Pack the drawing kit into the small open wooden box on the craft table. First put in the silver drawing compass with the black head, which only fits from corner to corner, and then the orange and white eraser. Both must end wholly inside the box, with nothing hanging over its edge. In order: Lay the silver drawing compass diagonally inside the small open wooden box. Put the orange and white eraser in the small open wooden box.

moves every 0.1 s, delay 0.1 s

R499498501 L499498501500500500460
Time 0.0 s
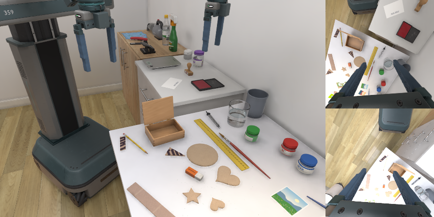C532 R457557400500600500562500578080e437494416 L543557443500600500562500578080e523494460

R494498499500501500500 L500498500499502498460
R486498496500503500500 L502498500497504496460
R476498493500504500500 L504497499494507494500
R468498492500506500500 L506496498492509492460
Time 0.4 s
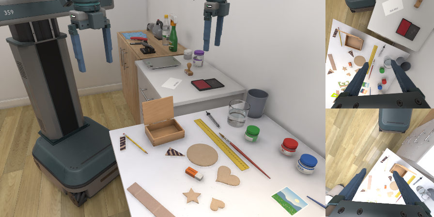C532 R453557398500600500565500576080e435494416 L544557443504600497566500575059e522494461

R462498491500507500500 L507494498491511491500
R460498491500507500500 L507493498490512490500
R459498493500508500500 L507491498489512491500
R458498494500508500500 L507489497488512491500
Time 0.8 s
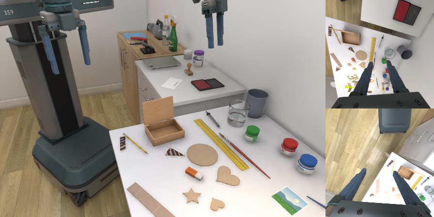C532 R436557394500600500572500569080e421494413 L547555442515597481578500563033e518494468

R458498496499508500500 L507487497488512492500
R458498498499508500500 L506486497488512492500
R458499500500509501500 L507485497487511493500
R458499501500509501500 L506484497487511494500
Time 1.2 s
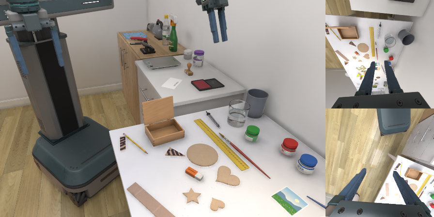C532 R417557392501600500581500559080e404494413 L550550440521589461588500548026e516494478

R460499502500508500500 L505483498488511494500
R463498503500507500500 L504482498488511495500
R471498503500506501500 L503484499490508496500
R480498503500504501500 L502489499493506498500
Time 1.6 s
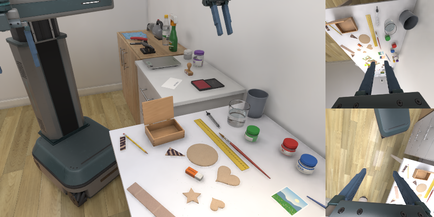C532 R400557393500600500587499549080e389494415 L553543439520579442595500532026e518494488

R488499502500502500500 L501493500496504499500
R495499502499501500500
hold
R499499501500500500500
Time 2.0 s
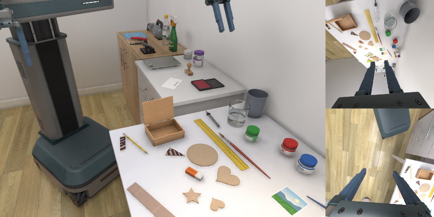C532 R396557394500600500589500546080e385494417 L553541439518575437596500528026e520494491

hold
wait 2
L498498501
L497498501
hold
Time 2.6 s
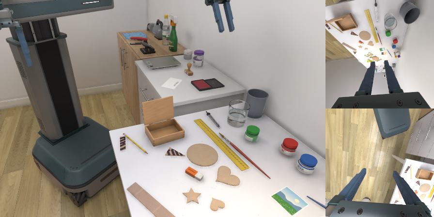C532 R396557394500600500589500546080e384494417 L553541439518575437596500528026e520494491

hold
hold
R500500501 L500500501
R500503501 L500502501
R499507501e500508500 L499506501e499508500
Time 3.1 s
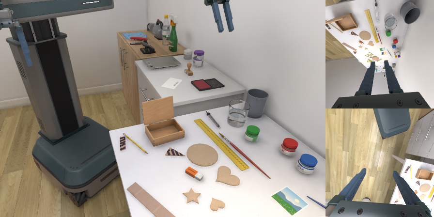C532 R396557394500600500589500546080e385494417 L553542439518575437596500528026e520494491

R499510501e500512500 L499510501e499512500
R499514500e500515500 L499514501e499515500
R499518500e500519499 L499517501e499519500
R499521501e500521500 L499521500e500521499
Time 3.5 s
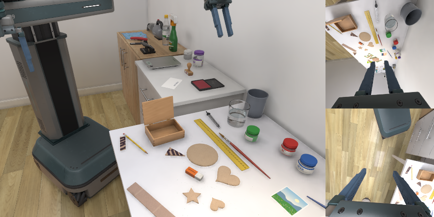C532 R396562394500600500589500546080e385499417 L553546439518575437596500528026e520499491

R499524501e500522500 L499524500e500522498
R499527501e500521500 L499527501e501521496
R499527501e500521500 L499525501e500521498
R500527501e501521500 L499524501e500521499
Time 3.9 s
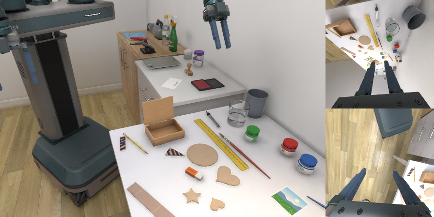C532 R396572394500600500589500546080e385509417 L553557439518577438596500528026e520509490

R500527501e501521500 L499523501e500521500
R499526500e500521500 L500522501e500521500
R499527500e500521500 L500524501e500521499
R499527501e500521500 L499524501e500521499
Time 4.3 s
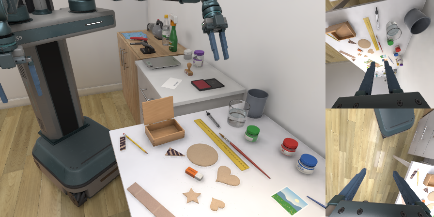C532 R396582394500600500589500546080e385519417 L553567439518576438596500528026e520519490

R499527501e500521500 L499524501e499521499
R499527501e500521500 L499523501e500521499
R499528501e500521500 L499524501e500521499
R500526501e500521500 L499522501e499521500
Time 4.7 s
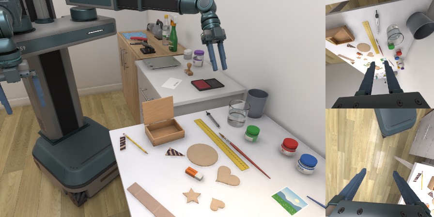C532 R396592394500600500589500546080e385529417 L553577439518577438596500528026e520529490

R500526500e501521500 L499522501e500521500
R499526500e500521500 L500523501e500521499
R499527501e500521500 L500523500e500521499
R499526501e500521500 L499523500e500521499
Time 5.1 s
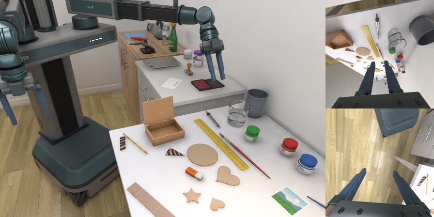C532 R396602394500600500589500546080e385539416 L553587439518576438596500528026e520539490

R499526501e500521500 L499523501e499521500
R499527501e500521500 L499524501e500521499
R500526501e501521500 L499523501e500521499
R500527500e501521500 L499523501e500521499
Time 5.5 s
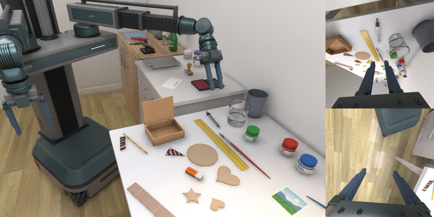C532 R396612394500600500589500546080e385549417 L553597439518577438596500528026e520549490

R499527500e500521499 L500523501e500521499
R499526501e500521500 L500523501e500521499
R500527501e500521500 L499523501e500521499
R500527501e500521500 L499524501e500521499
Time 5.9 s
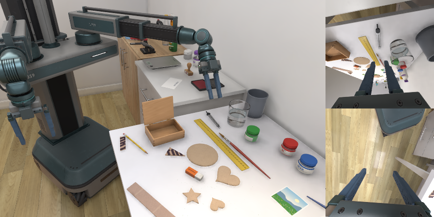C532 R396622394500600500589500546080e385559417 L553607439518577438596500528026e520559490

R499526500e500521500 L499523500e500521499
R499525500e500521500 L499522500e499521500
R499523501e500521500 L499519501e499521501
R499519501e500520500 L500516501e499520503
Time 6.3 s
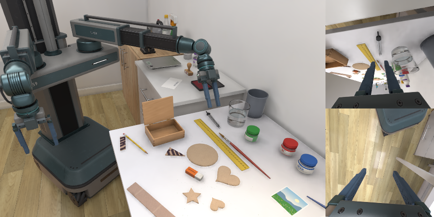C532 R396632394500600500589500546080e385569416 L553617439518576438596500528026e520569490

R500513501e500514500 L500511501e499514501
R500507500e501508500 L500506500e499508500
L499502501e499503500
hold
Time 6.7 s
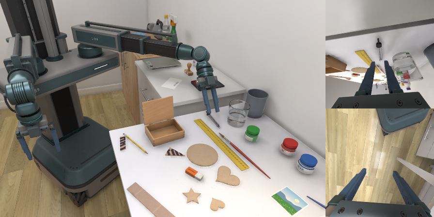C532 R396638394500600500589500546080e385576417 L553623439518575437596500528026e520576491

hold
L500498500
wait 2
R499499501 L499504501503500501500
L500511500509500502500
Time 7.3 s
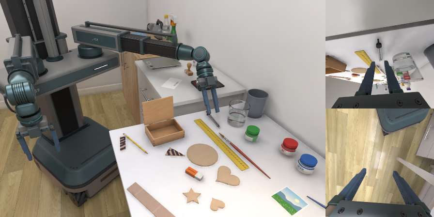C532 R396638394500600500589500546080e385576416 L553623439518576437596500528026e520576491

L501514500511500503500
L501513501511499503500
L500510501509500503500
L499507500507500502500
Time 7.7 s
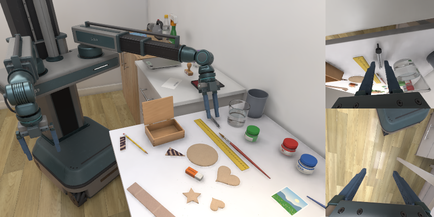C532 R396638394500600500589500546080e385576417 L553630439515586450596500529026e522576484

L500504500504500501500
hold
L499499501500500500500
L499499501500500500474
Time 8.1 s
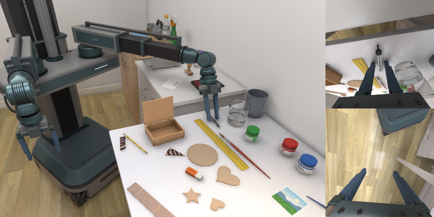C532 R396638394500600500589500546080e385576417 L553631438513588455596500529026e524576480

hold
hold
hold
hold
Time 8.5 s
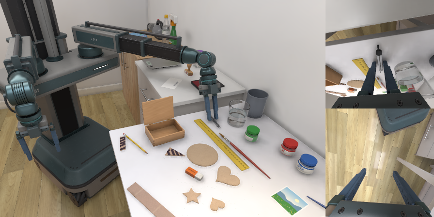C532 R396638394500600500589500546080e385576417 L553631438513588455596500529013e524576480

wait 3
L499498501500500500509
hold
hold
L500498500
hold
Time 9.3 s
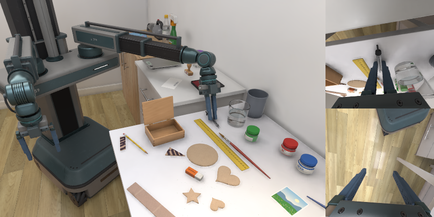C532 R396638394500600500589500546080e385576417 L553631439513588455596500528011e524576481

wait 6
L500498500
hold
hold
hold
R500497500 L500496501
R500490500e501491500 L500489501e500491501
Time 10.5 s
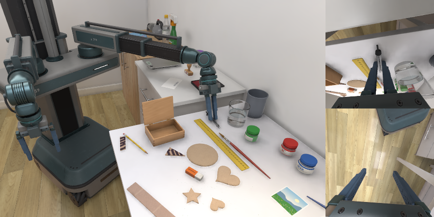C532 R396638394500600500589500546080e385576417 L553631438513588455596500528012e524576480

R500481501e500483500 L499481501e500483501
R499475501e500479500 L499474501e499479502
R499474501e500478500 L500473500e499478502
R499476500e500478500 L500476500e500478500
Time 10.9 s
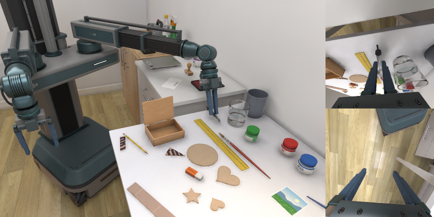C532 R396631394500600500589500546080e385569417 L553623438513588455596500528012e524569481

R500482500e501484499 L499482501e500484499
hold
L500498500
hold
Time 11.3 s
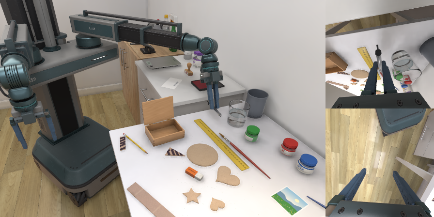C532 R396625394500600500589500546080e385562416 L553618438513588455596500529012e524562480

hold
L499498501500499500500
L497498498500496500500
L495498494500492500500
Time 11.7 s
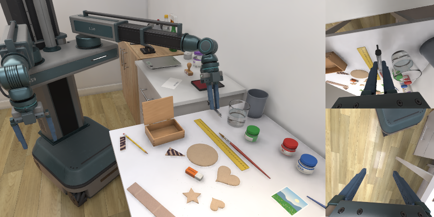C532 R396625394500600500589500546080e385562417 L553618438514588455595500530012e524562480

L493498490500488500500
L491498488500485500500
L490498487500482500500
L489498487500481500500
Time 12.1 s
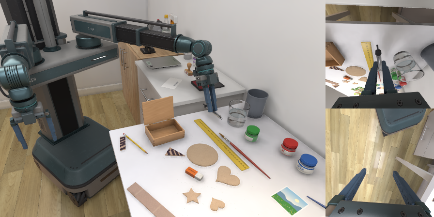C532 R396625394500600500589500546080e385562417 L550618433522589459588500548012e517562475

L489498488500482499500
L489498489500482500500
L488498489500481500500
L487498489500481500500
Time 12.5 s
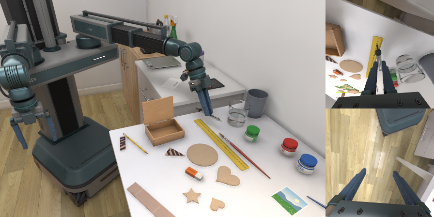C532 R396625394500600500589500546080e385562417 L545618428533588467570500571012e507562467

L487498490500481500500
L488499491500481500500
L487499492500481500500
L486498492499482500500
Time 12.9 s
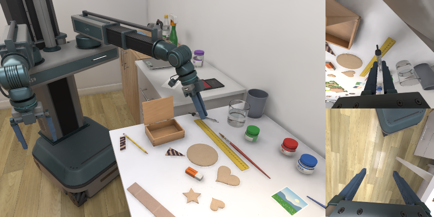C532 R396625394500600500589500546080e385562417 L540618423542588479547499588012e498562457

L486498493499482500500
L486499494500481500500
L485499494500481501500
L485499494500481501500
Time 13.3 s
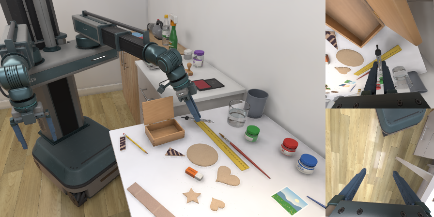C532 R396625394500600500589500546080e385562417 L534618420546588491520500598012e490562447

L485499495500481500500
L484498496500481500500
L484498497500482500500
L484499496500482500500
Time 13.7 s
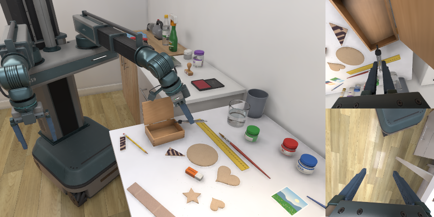C532 R396625394500600500589500546080e385562417 L527618418547588504491500600012e484562437

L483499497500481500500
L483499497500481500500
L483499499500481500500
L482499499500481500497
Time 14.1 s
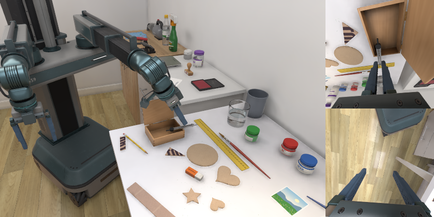C532 R396625394500600500589500546080e385562417 L520618416544588518463500593010e480562428

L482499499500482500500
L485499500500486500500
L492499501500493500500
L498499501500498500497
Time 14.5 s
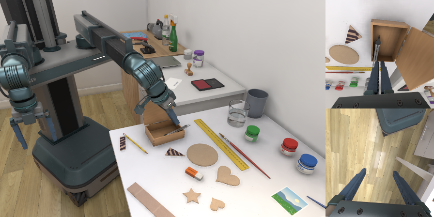C532 R396625394500600500589500546080e385562417 L513618415538588527442500581004e477562421

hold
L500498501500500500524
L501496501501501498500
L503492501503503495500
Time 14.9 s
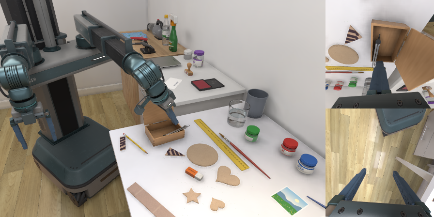C532 R396625394500600500589500546080e385562417 L513618415539588528441500581000e477562421

L506486501506505491500
L508481502508506488500
L509478501508507487500
L509476501508507486500
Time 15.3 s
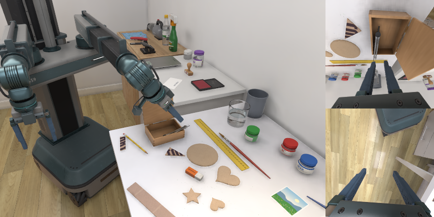C532 R396625394500600500589500546080e385562417 L516612416553578532448500585024e472562419

L509474501508507486500
L509473500507507486500
L509472500507507486500
L509471501507507486500
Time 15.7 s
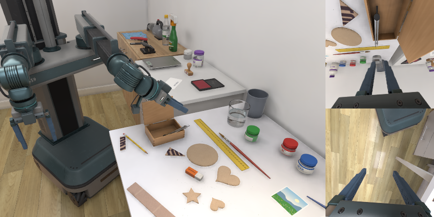C532 R396625394500600500589500546080e385562417 L520601415571561534457500590024e466562418

L507474501505506488500
L504481500503504491500
L502489500501502495500
L501495501
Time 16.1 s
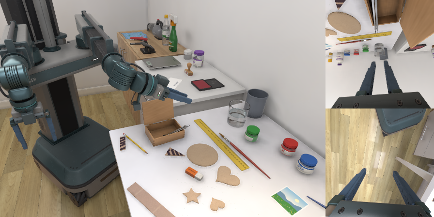C532 R396625394500600500589500546080e385562416 L522592415582547531464500593024e461562419

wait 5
L500498502
hold
hold
hold
R500501501 L500501501
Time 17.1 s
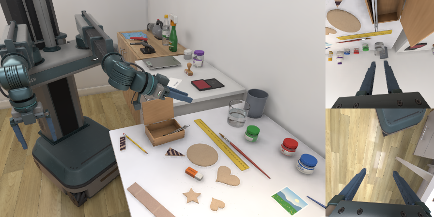C532 R396625394500600500589500546080e385562416 L523592415583546531465500594024e461562419

R500507501e500509500 L500507501e500509501
R500515501e500516500 L500515501e500516501
R499522501e500520500 L499522501e500520501
R499527501e500522500 L499526501e501522502
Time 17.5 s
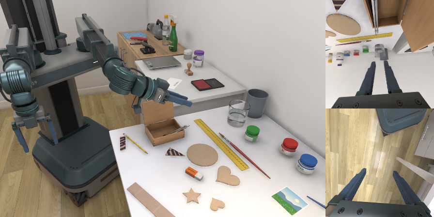C532 R396630394500600500589500546080e385566416 L523597415583547531465500594024e461566419

R500527501e500522500 L500526501e502522501
R500527501e500521500 L500524501e501521501
R500527501e500521500 L499523501e500521501
R500527500e500521500 L499522501e500521501
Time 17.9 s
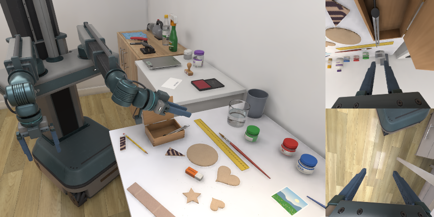C532 R396640394500600500589500546080e385576417 L523608415582548531465500594024e462576419

R500526500e500521500 L500522501e500521501
R499525501e500521500 L500521501e500521501
R499520501e499521500 L500516501e498521500
R500511501e500513500 L499508501e498513500
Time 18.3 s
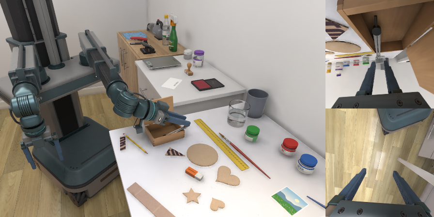C532 R396650394500600500589500546080e385586416 L523617416582547531465500594024e462586419

R500502501
hold
hold
hold
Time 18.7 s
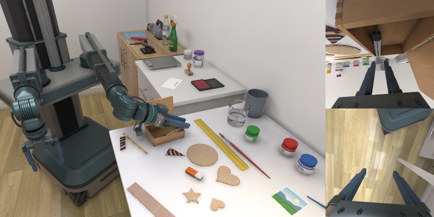C532 R396652394500600500589500546080e385589417 L523619416583547531465500594024e461589419

L500502501499501502500
L501506501499501504500
L500506501499500504500
L499505502499499503500
L497503507499497502500
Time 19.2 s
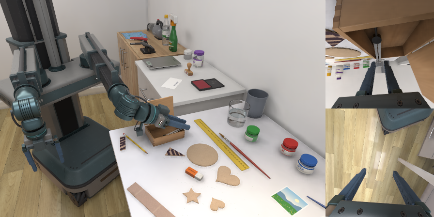C532 R396652394500600500589500546080e385589417 L523621416581550530465500594024e463589420

L496501511499495501500
L494499513500494500500
L494498514500493500500
L494498513500493500500
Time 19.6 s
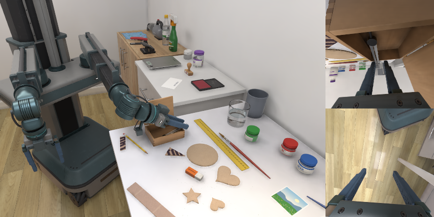C532 R396652394500600500589500546080e385589416 L522622419578552535459500591024e463589421

L494498512500494500500
L495498510500494500500
L496497508500494499500
L497495501501494498500
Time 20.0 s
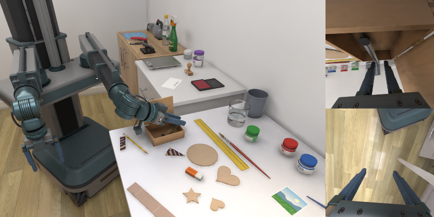C532 R396652394500600500589500546080e385589416 L519622424574552542450500587024e463589421

L495492494502494497500
L490492489502494497500
L486493488502494498500
L487495489501495499500
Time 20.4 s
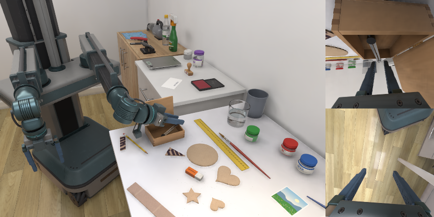C532 R396652394500600500589500546080e385589417 L516620422572548550443500582024e462589414

L489498491500497499500
L492499495
L495499498500499500500
hold
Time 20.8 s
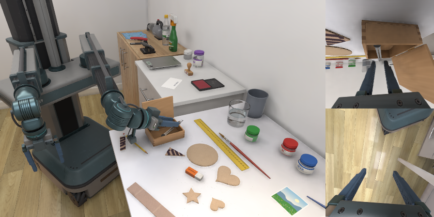C532 R396652394500600500589500546080e385589417 L512619418570547554439500579024e459589408

hold
hold
L500504501498500502500
L499509501496499504500
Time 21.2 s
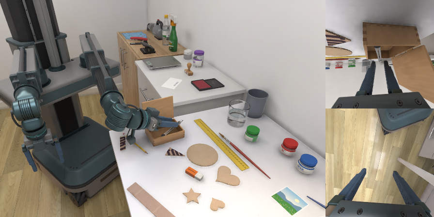C532 R396652394500600500589500546080e385589417 L511620418569548554438500579024e459589407

L499509501496499504500
L499508501497499504500
L499507501497499504500
L499504501
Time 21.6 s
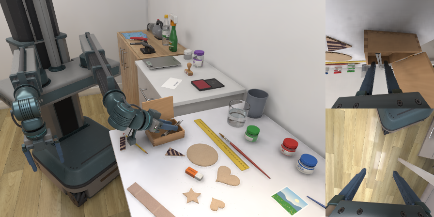C532 R396652394500600500589500546080e385589417 L511624418565555553437500578024e461589408

L499501501499500501500
hold
L500499501
L500499501500500500496
hold
L499498501500500500496
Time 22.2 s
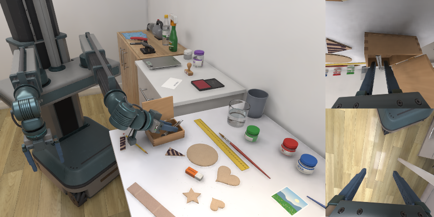C532 R396652394500600500589500546080e385589416 L511625418564557552437500577024e462589409

hold
L500498501500500500496
L500499501
L500499501500500500496
hold
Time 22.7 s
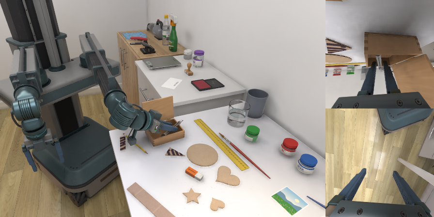C532 R396652394500600500589500546080e385589417 L511625418564557552437500577020e462589409

L500498501500500500496
L499498501500500500496
hold
L500499501499500500496
L500499501
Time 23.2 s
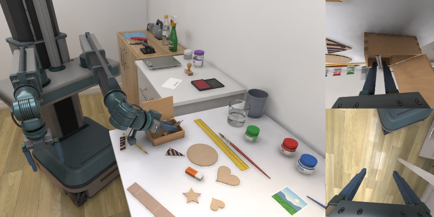C532 R396652394500600500589500546080e385589417 L511625418564557552437500577016e462589408

L500498501500500500497
hold
L499498501500500500497
L499498501500500500497
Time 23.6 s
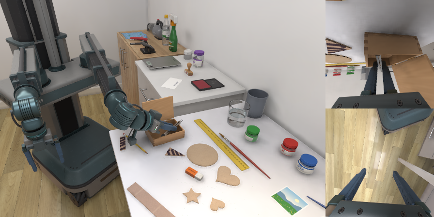C532 R396652394500600500589500546080e385589416 L511625418564557552437500577012e462589409

L500498501500500500497
hold
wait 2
R500496501 L499496501
R500490501e500491500 L499490501e499491501
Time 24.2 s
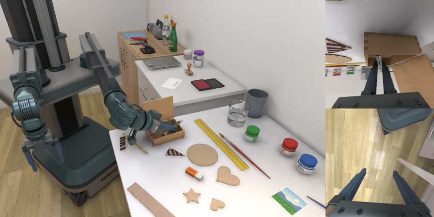C532 R396652394500600500589500546080e385589416 L511625418564557552437500577011e462589409

R500482501e500484500 L500482501e499484500
R500478501e500480500 L500478501e500480500
R499480501e500481500 L500480501e500481500
R499487500e500488500 L500486501e499488500
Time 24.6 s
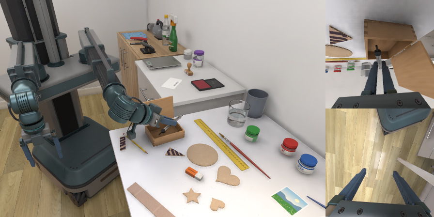C532 R396645394500600500589500546080e385583417 L511618418564557552437500577011e462583409

R500494500
hold
hold
hold
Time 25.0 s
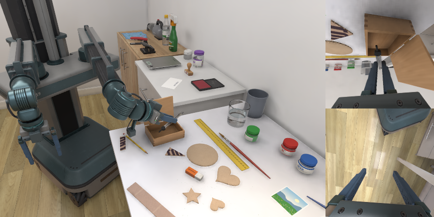C532 R396643394500600500589500546080e385580416 L511616418564557552437500577011e462580409

L497499500499497500500
L494499500499494500500
L491499500500491500500
L490500500500488501500
L489500499499487501500
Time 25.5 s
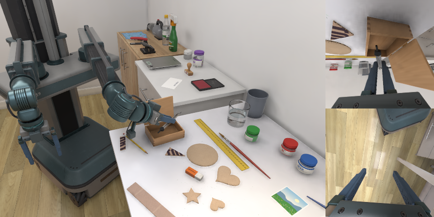C532 R396643394500600500589500546080e385580416 L509616417559557557431500572011e463580405

L490500500499487500500
L493499500499491500500
L497499501499496500500
hold
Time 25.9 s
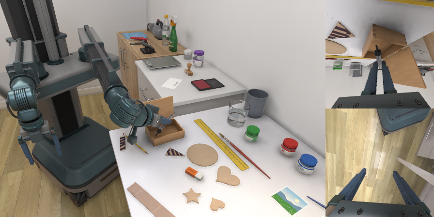C532 R396643394500600500589500546080e385580416 L505617417548558566419500559011e466580399

L500499501
hold
hold
L499502502498499501500
L499507502496499503500
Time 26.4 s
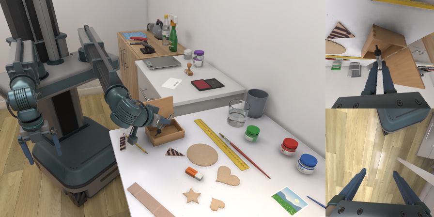C532 R396643394500600500589500546080e385580416 L504617417547559566418501558011e466580399

L500510502494499504500
L500512502493499504500
L500513502492500505500
L500513502492500505500
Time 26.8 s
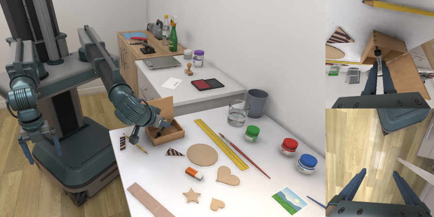C532 R396643394500600500589500546080e385580416 L504623417542567561418501557011e468580402

L500512501492500505500
L499510500493500504500
L500507501495500503500
L500504501496500503500
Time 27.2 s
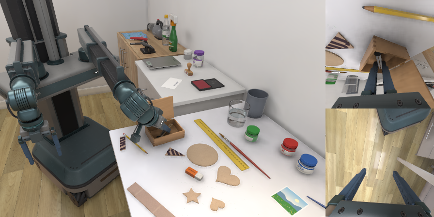C532 R396643394500600500589500546080e385580416 L504628417538576553417501556011e470580407

L500503501497500502500
L500501501498500501500
L500500501
hold
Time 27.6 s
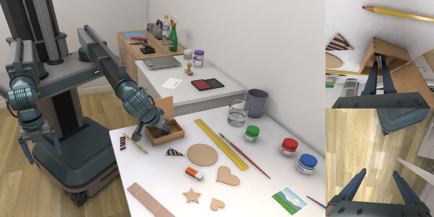C532 R396643394500600500589500546080e385580416 L504630418536579550417501556011e472580409

hold
L500499501500500500508
hold
hold
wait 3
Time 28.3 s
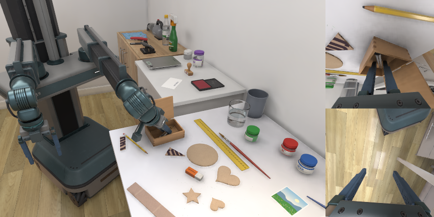C532 R396643394500600500589500546080e385580416 L505630418536579550417501556019e472580409

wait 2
R500497501 L499496501
R500490501e500491500 L499490501e500491500
R500481501e500484500 L500481501e500484500
R499476501e500479500 L500476501e500479500
R499477501e500479500 L500477501e500479500
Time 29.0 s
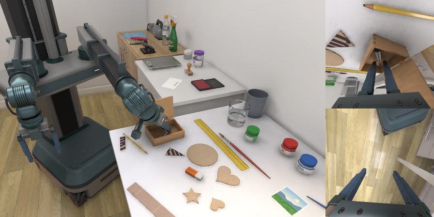C532 R396639394500600500589500546080e385576417 L504626418536579550417501556019e472576409

R500483501e500485500 L500483501e500485500
Le500493500
R500498500
hold
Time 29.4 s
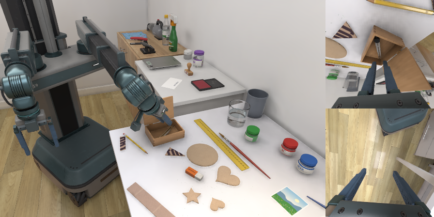C532 R396632394500600500589500546080e385570417 L504619418536579550417501556019e472570409

hold
hold
L501497496500504500500
L504497491501509499500
L506496487501513499500
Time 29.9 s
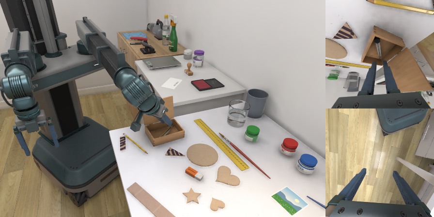C532 R396633393500600500589500546080e385570416 L505619417537579550419501558019e471570409

L507496485501516499500
L508495482501518498500
L509495481501518498500
L509495481501519498500
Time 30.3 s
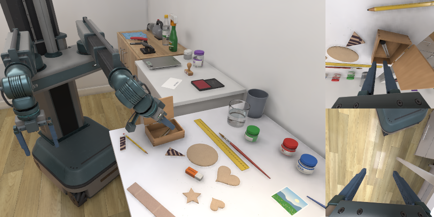C532 R396633393500600500589500546080e385570416 L508618410549577541435501576019e467570407

L509495481501519498500
L508495481501519498500
L508495481500519498516
L508495481500519498500
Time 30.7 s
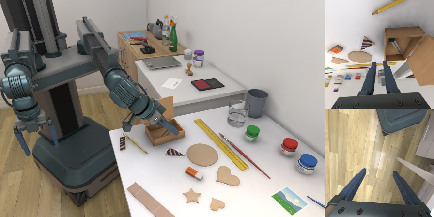C532 R396633393500600500589500546080e385570416 L512617401561575527459501591019e464570408

L508495481500519498500
L508495481500519498500
L509495482500519498500
L509494481500519498500
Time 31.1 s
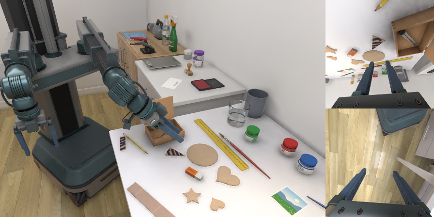C532 R396633393500600500589500546080e385570416 L516616392568572508487501599035e463570410

L508494481500519498500
L508494482499519498500
L508494482499519498500
L507494481499519498500
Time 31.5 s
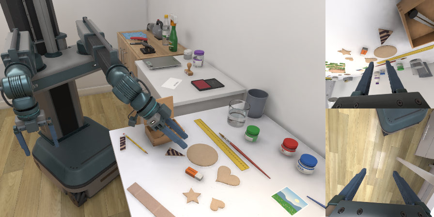C532 R396633393500600500589500546080e385570416 L520614383570570488516501599035e466570414

L507494481499518498500
L508494482499518498500
L508494481499519498500
L507494483499518499500
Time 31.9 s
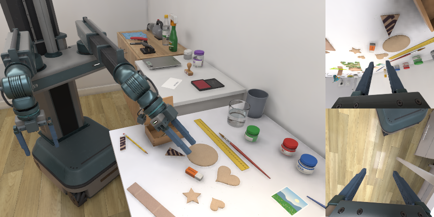C532 R396633393500600500589500546080e385570416 L523613374566568468544501590035e471570417

L506495486498515499500
L504495489499511499500
L503496493499508499500
L502497497
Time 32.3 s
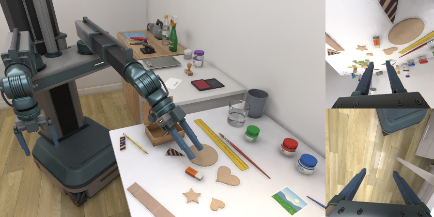C532 R396633393500600500589500546080e385570416 L526611367558566452563501578035e477570420

L500498500500501500500
hold
hold
hold
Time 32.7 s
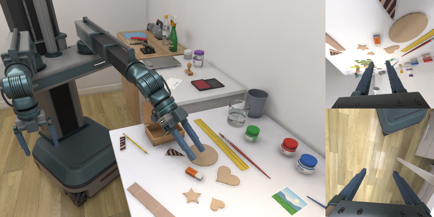C532 R396633393500600500589500546080e385570416 L526611366557565450566501575035e479570420

R500503501e500505500 L500503501e501505500
R500511501e500513500 L500511501e501513500
R500520501e500519500 L500519501e501519499
R500524501e500522500 L500524501e502522499
R499525501e500522500 L499524501e502522499
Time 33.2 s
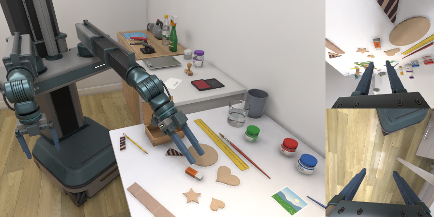C532 R396638394500600500589500546080e385575416 L526616366557565450566501575035e479575420

R499522501e500521500 L499520501e500521500
R500516501e500518500 L499514500e499518501
hold
hold
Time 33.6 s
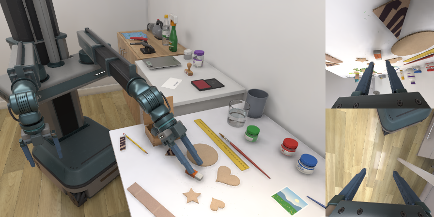C532 R396647394500600500589500546080e385584417 L526626366557565450566501575035e479584420

L500498501
L500503501502500502500
L499507501503500504500
L499508500503500505500
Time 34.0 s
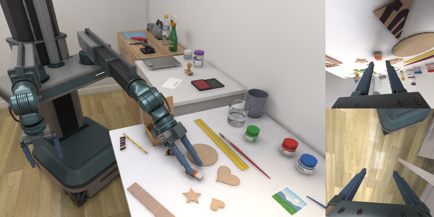C532 R396647394500600500589500546080e385584417 L526627366556567451566501575035e479584419

L500507500503500504500
L500505501503500503500
L499503501502500502500
hold
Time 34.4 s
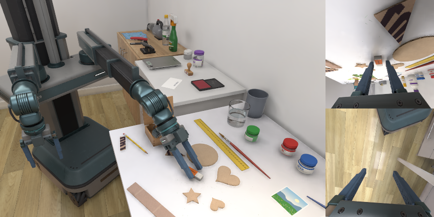C532 R396647394500600500589500546080e385584417 L526630366551573454566501575035e482584417

L500499501
L500499501500500500480
hold
hold
hold
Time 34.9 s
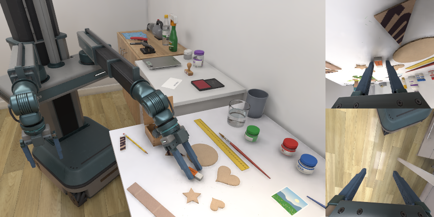C532 R396647394500600500589500546080e385584417 L526631366551574455566501575035e482584417

hold
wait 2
L500498501499500500495
hold
hold
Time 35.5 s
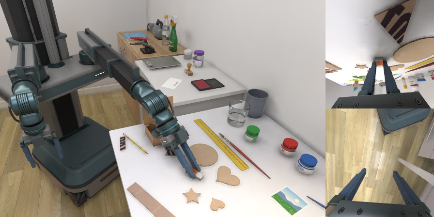C532 R396647394500600500589500546080e385584417 L526631366551573455566501575019e482584417

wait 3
L500493501498500497506
L499486501495500494500
L498480503493498491500
L498477505492495490500
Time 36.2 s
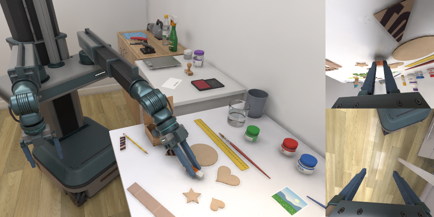C532 R396647394500600500589500546080e385584417 L526628366554570452566501575019e480584418

L496479507493490491500
L495484510495486493500
L495488511497484495500
L495492512498483496500
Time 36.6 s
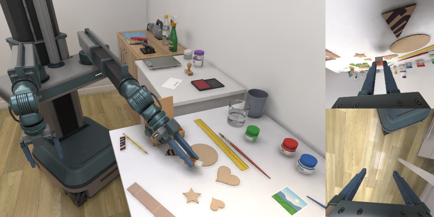C532 R396647394500600500589500546080e385584417 L524621369568557455555501584019e471584420

L495494512499482497500
L495495512500482498500
L495497512500482499500
L495497512500482499500
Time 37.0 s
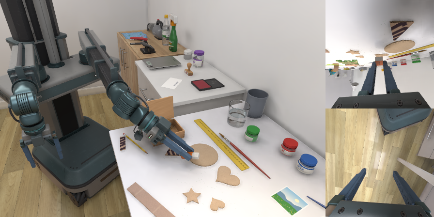C532 R396647394500600500589500546080e385584417 L522618374580553474531500595019e462584414

L494497512500483499500
L494498513500483500500
L494499515500482500500
L492498516500482500500
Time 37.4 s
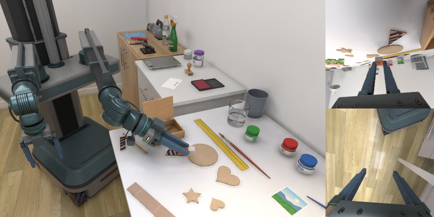C532 R396647394500600500589500546080e385584417 L520618379585552496504500600019e458584406

L490498518500482500500
L490499521500483500500
L489499525500483500500
L486498529500483500500
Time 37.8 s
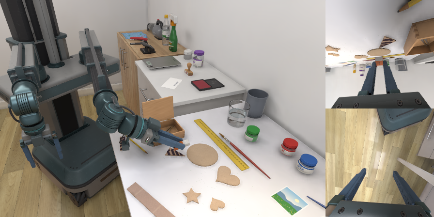C532 R396647394500600500589500546080e385584417 L516618387583552519477501597019e456584399

L482498536500486500500
L479498542500492500500
L480498541500500500500
L483499534500507500500
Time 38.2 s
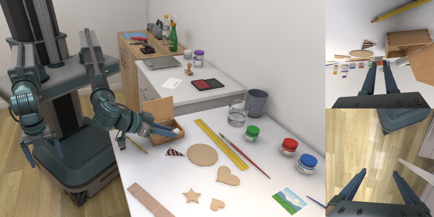C532 R396647394500600500589500546080e385584417 L508618402578552535459501591019e452584405

L488499524500508500500
L493499514500506500500
L497499506500503500500
hold
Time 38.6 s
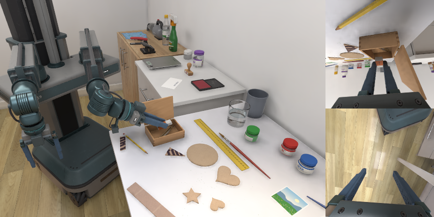C532 R396647394500600500589500546080e385584417 L503618413581553527468501595019e445584420

hold
L500504501499501503500
L500509501498501505500
L501513502497500507500
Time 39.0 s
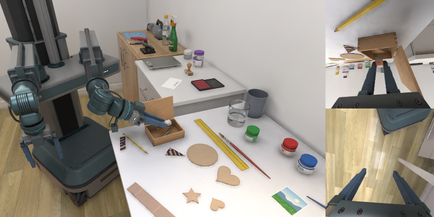C532 R396647394500600500589500546080e385584417 L503619413580554526469501595019e445584422

L501515501497500509500
L500514501497500508500
L500511501497500507500
L500507501498500505500
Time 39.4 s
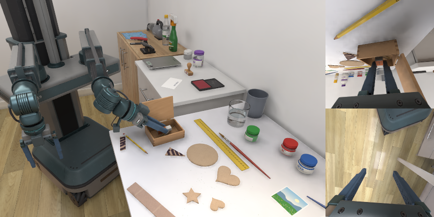C532 R396647394500600500589500546080e385584417 L503625414573564523469501595019e449584423

L500504501499500503500
hold
hold
hold
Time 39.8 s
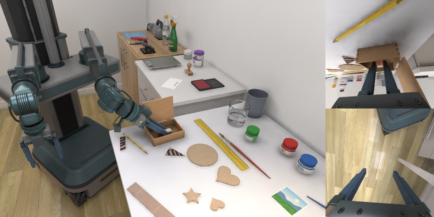C532 R396647394500600500589500546080e385584417 L503628414570568522469501595019e451584424

L499498501500500500510
L499499501500500500508
hold
hold
L500495501501500498500
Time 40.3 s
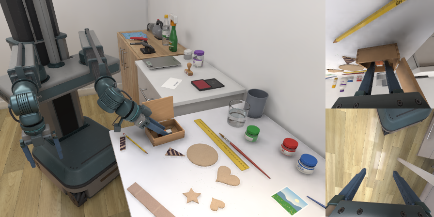C532 R396647394500600500589500546080e385584417 L503628414569569522469501595027e451584424

L500489500502500494500
L499482499503500490500
L499476497504500487500
L499472490505500486500
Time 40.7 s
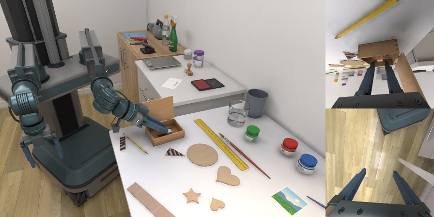C532 R396647394500600500589500546080e385584417 L503622413576560524469501595027e448584422

L499471481505500486500
L499474472504500488533
L499481463503500491500
L500488464502500495500
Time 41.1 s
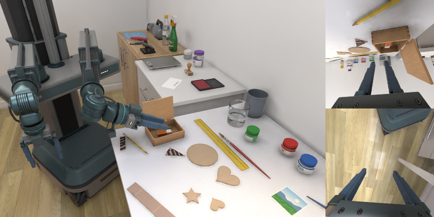C532 R396647394500600500589500546080e385584417 L502612403586543528469500595027e443584412

L500494473
L499497485
hold
hold
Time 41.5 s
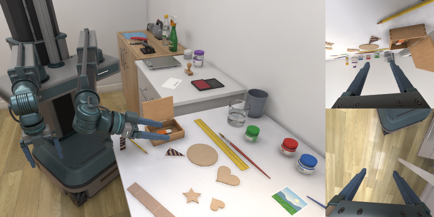C532 R396647394500600500589500546080e385584417 L502610392587540528469500595060e442584399

hold
hold
hold
hold
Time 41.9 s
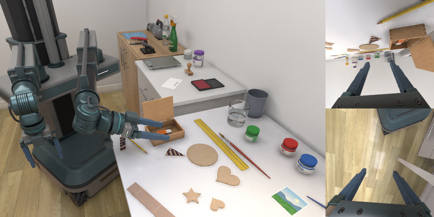C532 R396647394500600500589500546080e385584417 L502610392587540528469500595060e442584399

hold
hold
hold
hold
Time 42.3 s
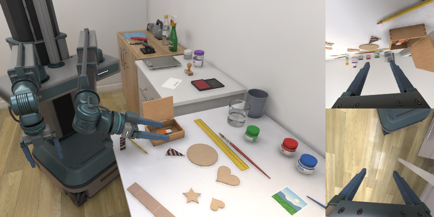C532 R396647394500600500589500546080e385584417 L502610392587540528469500595060e442584399

done
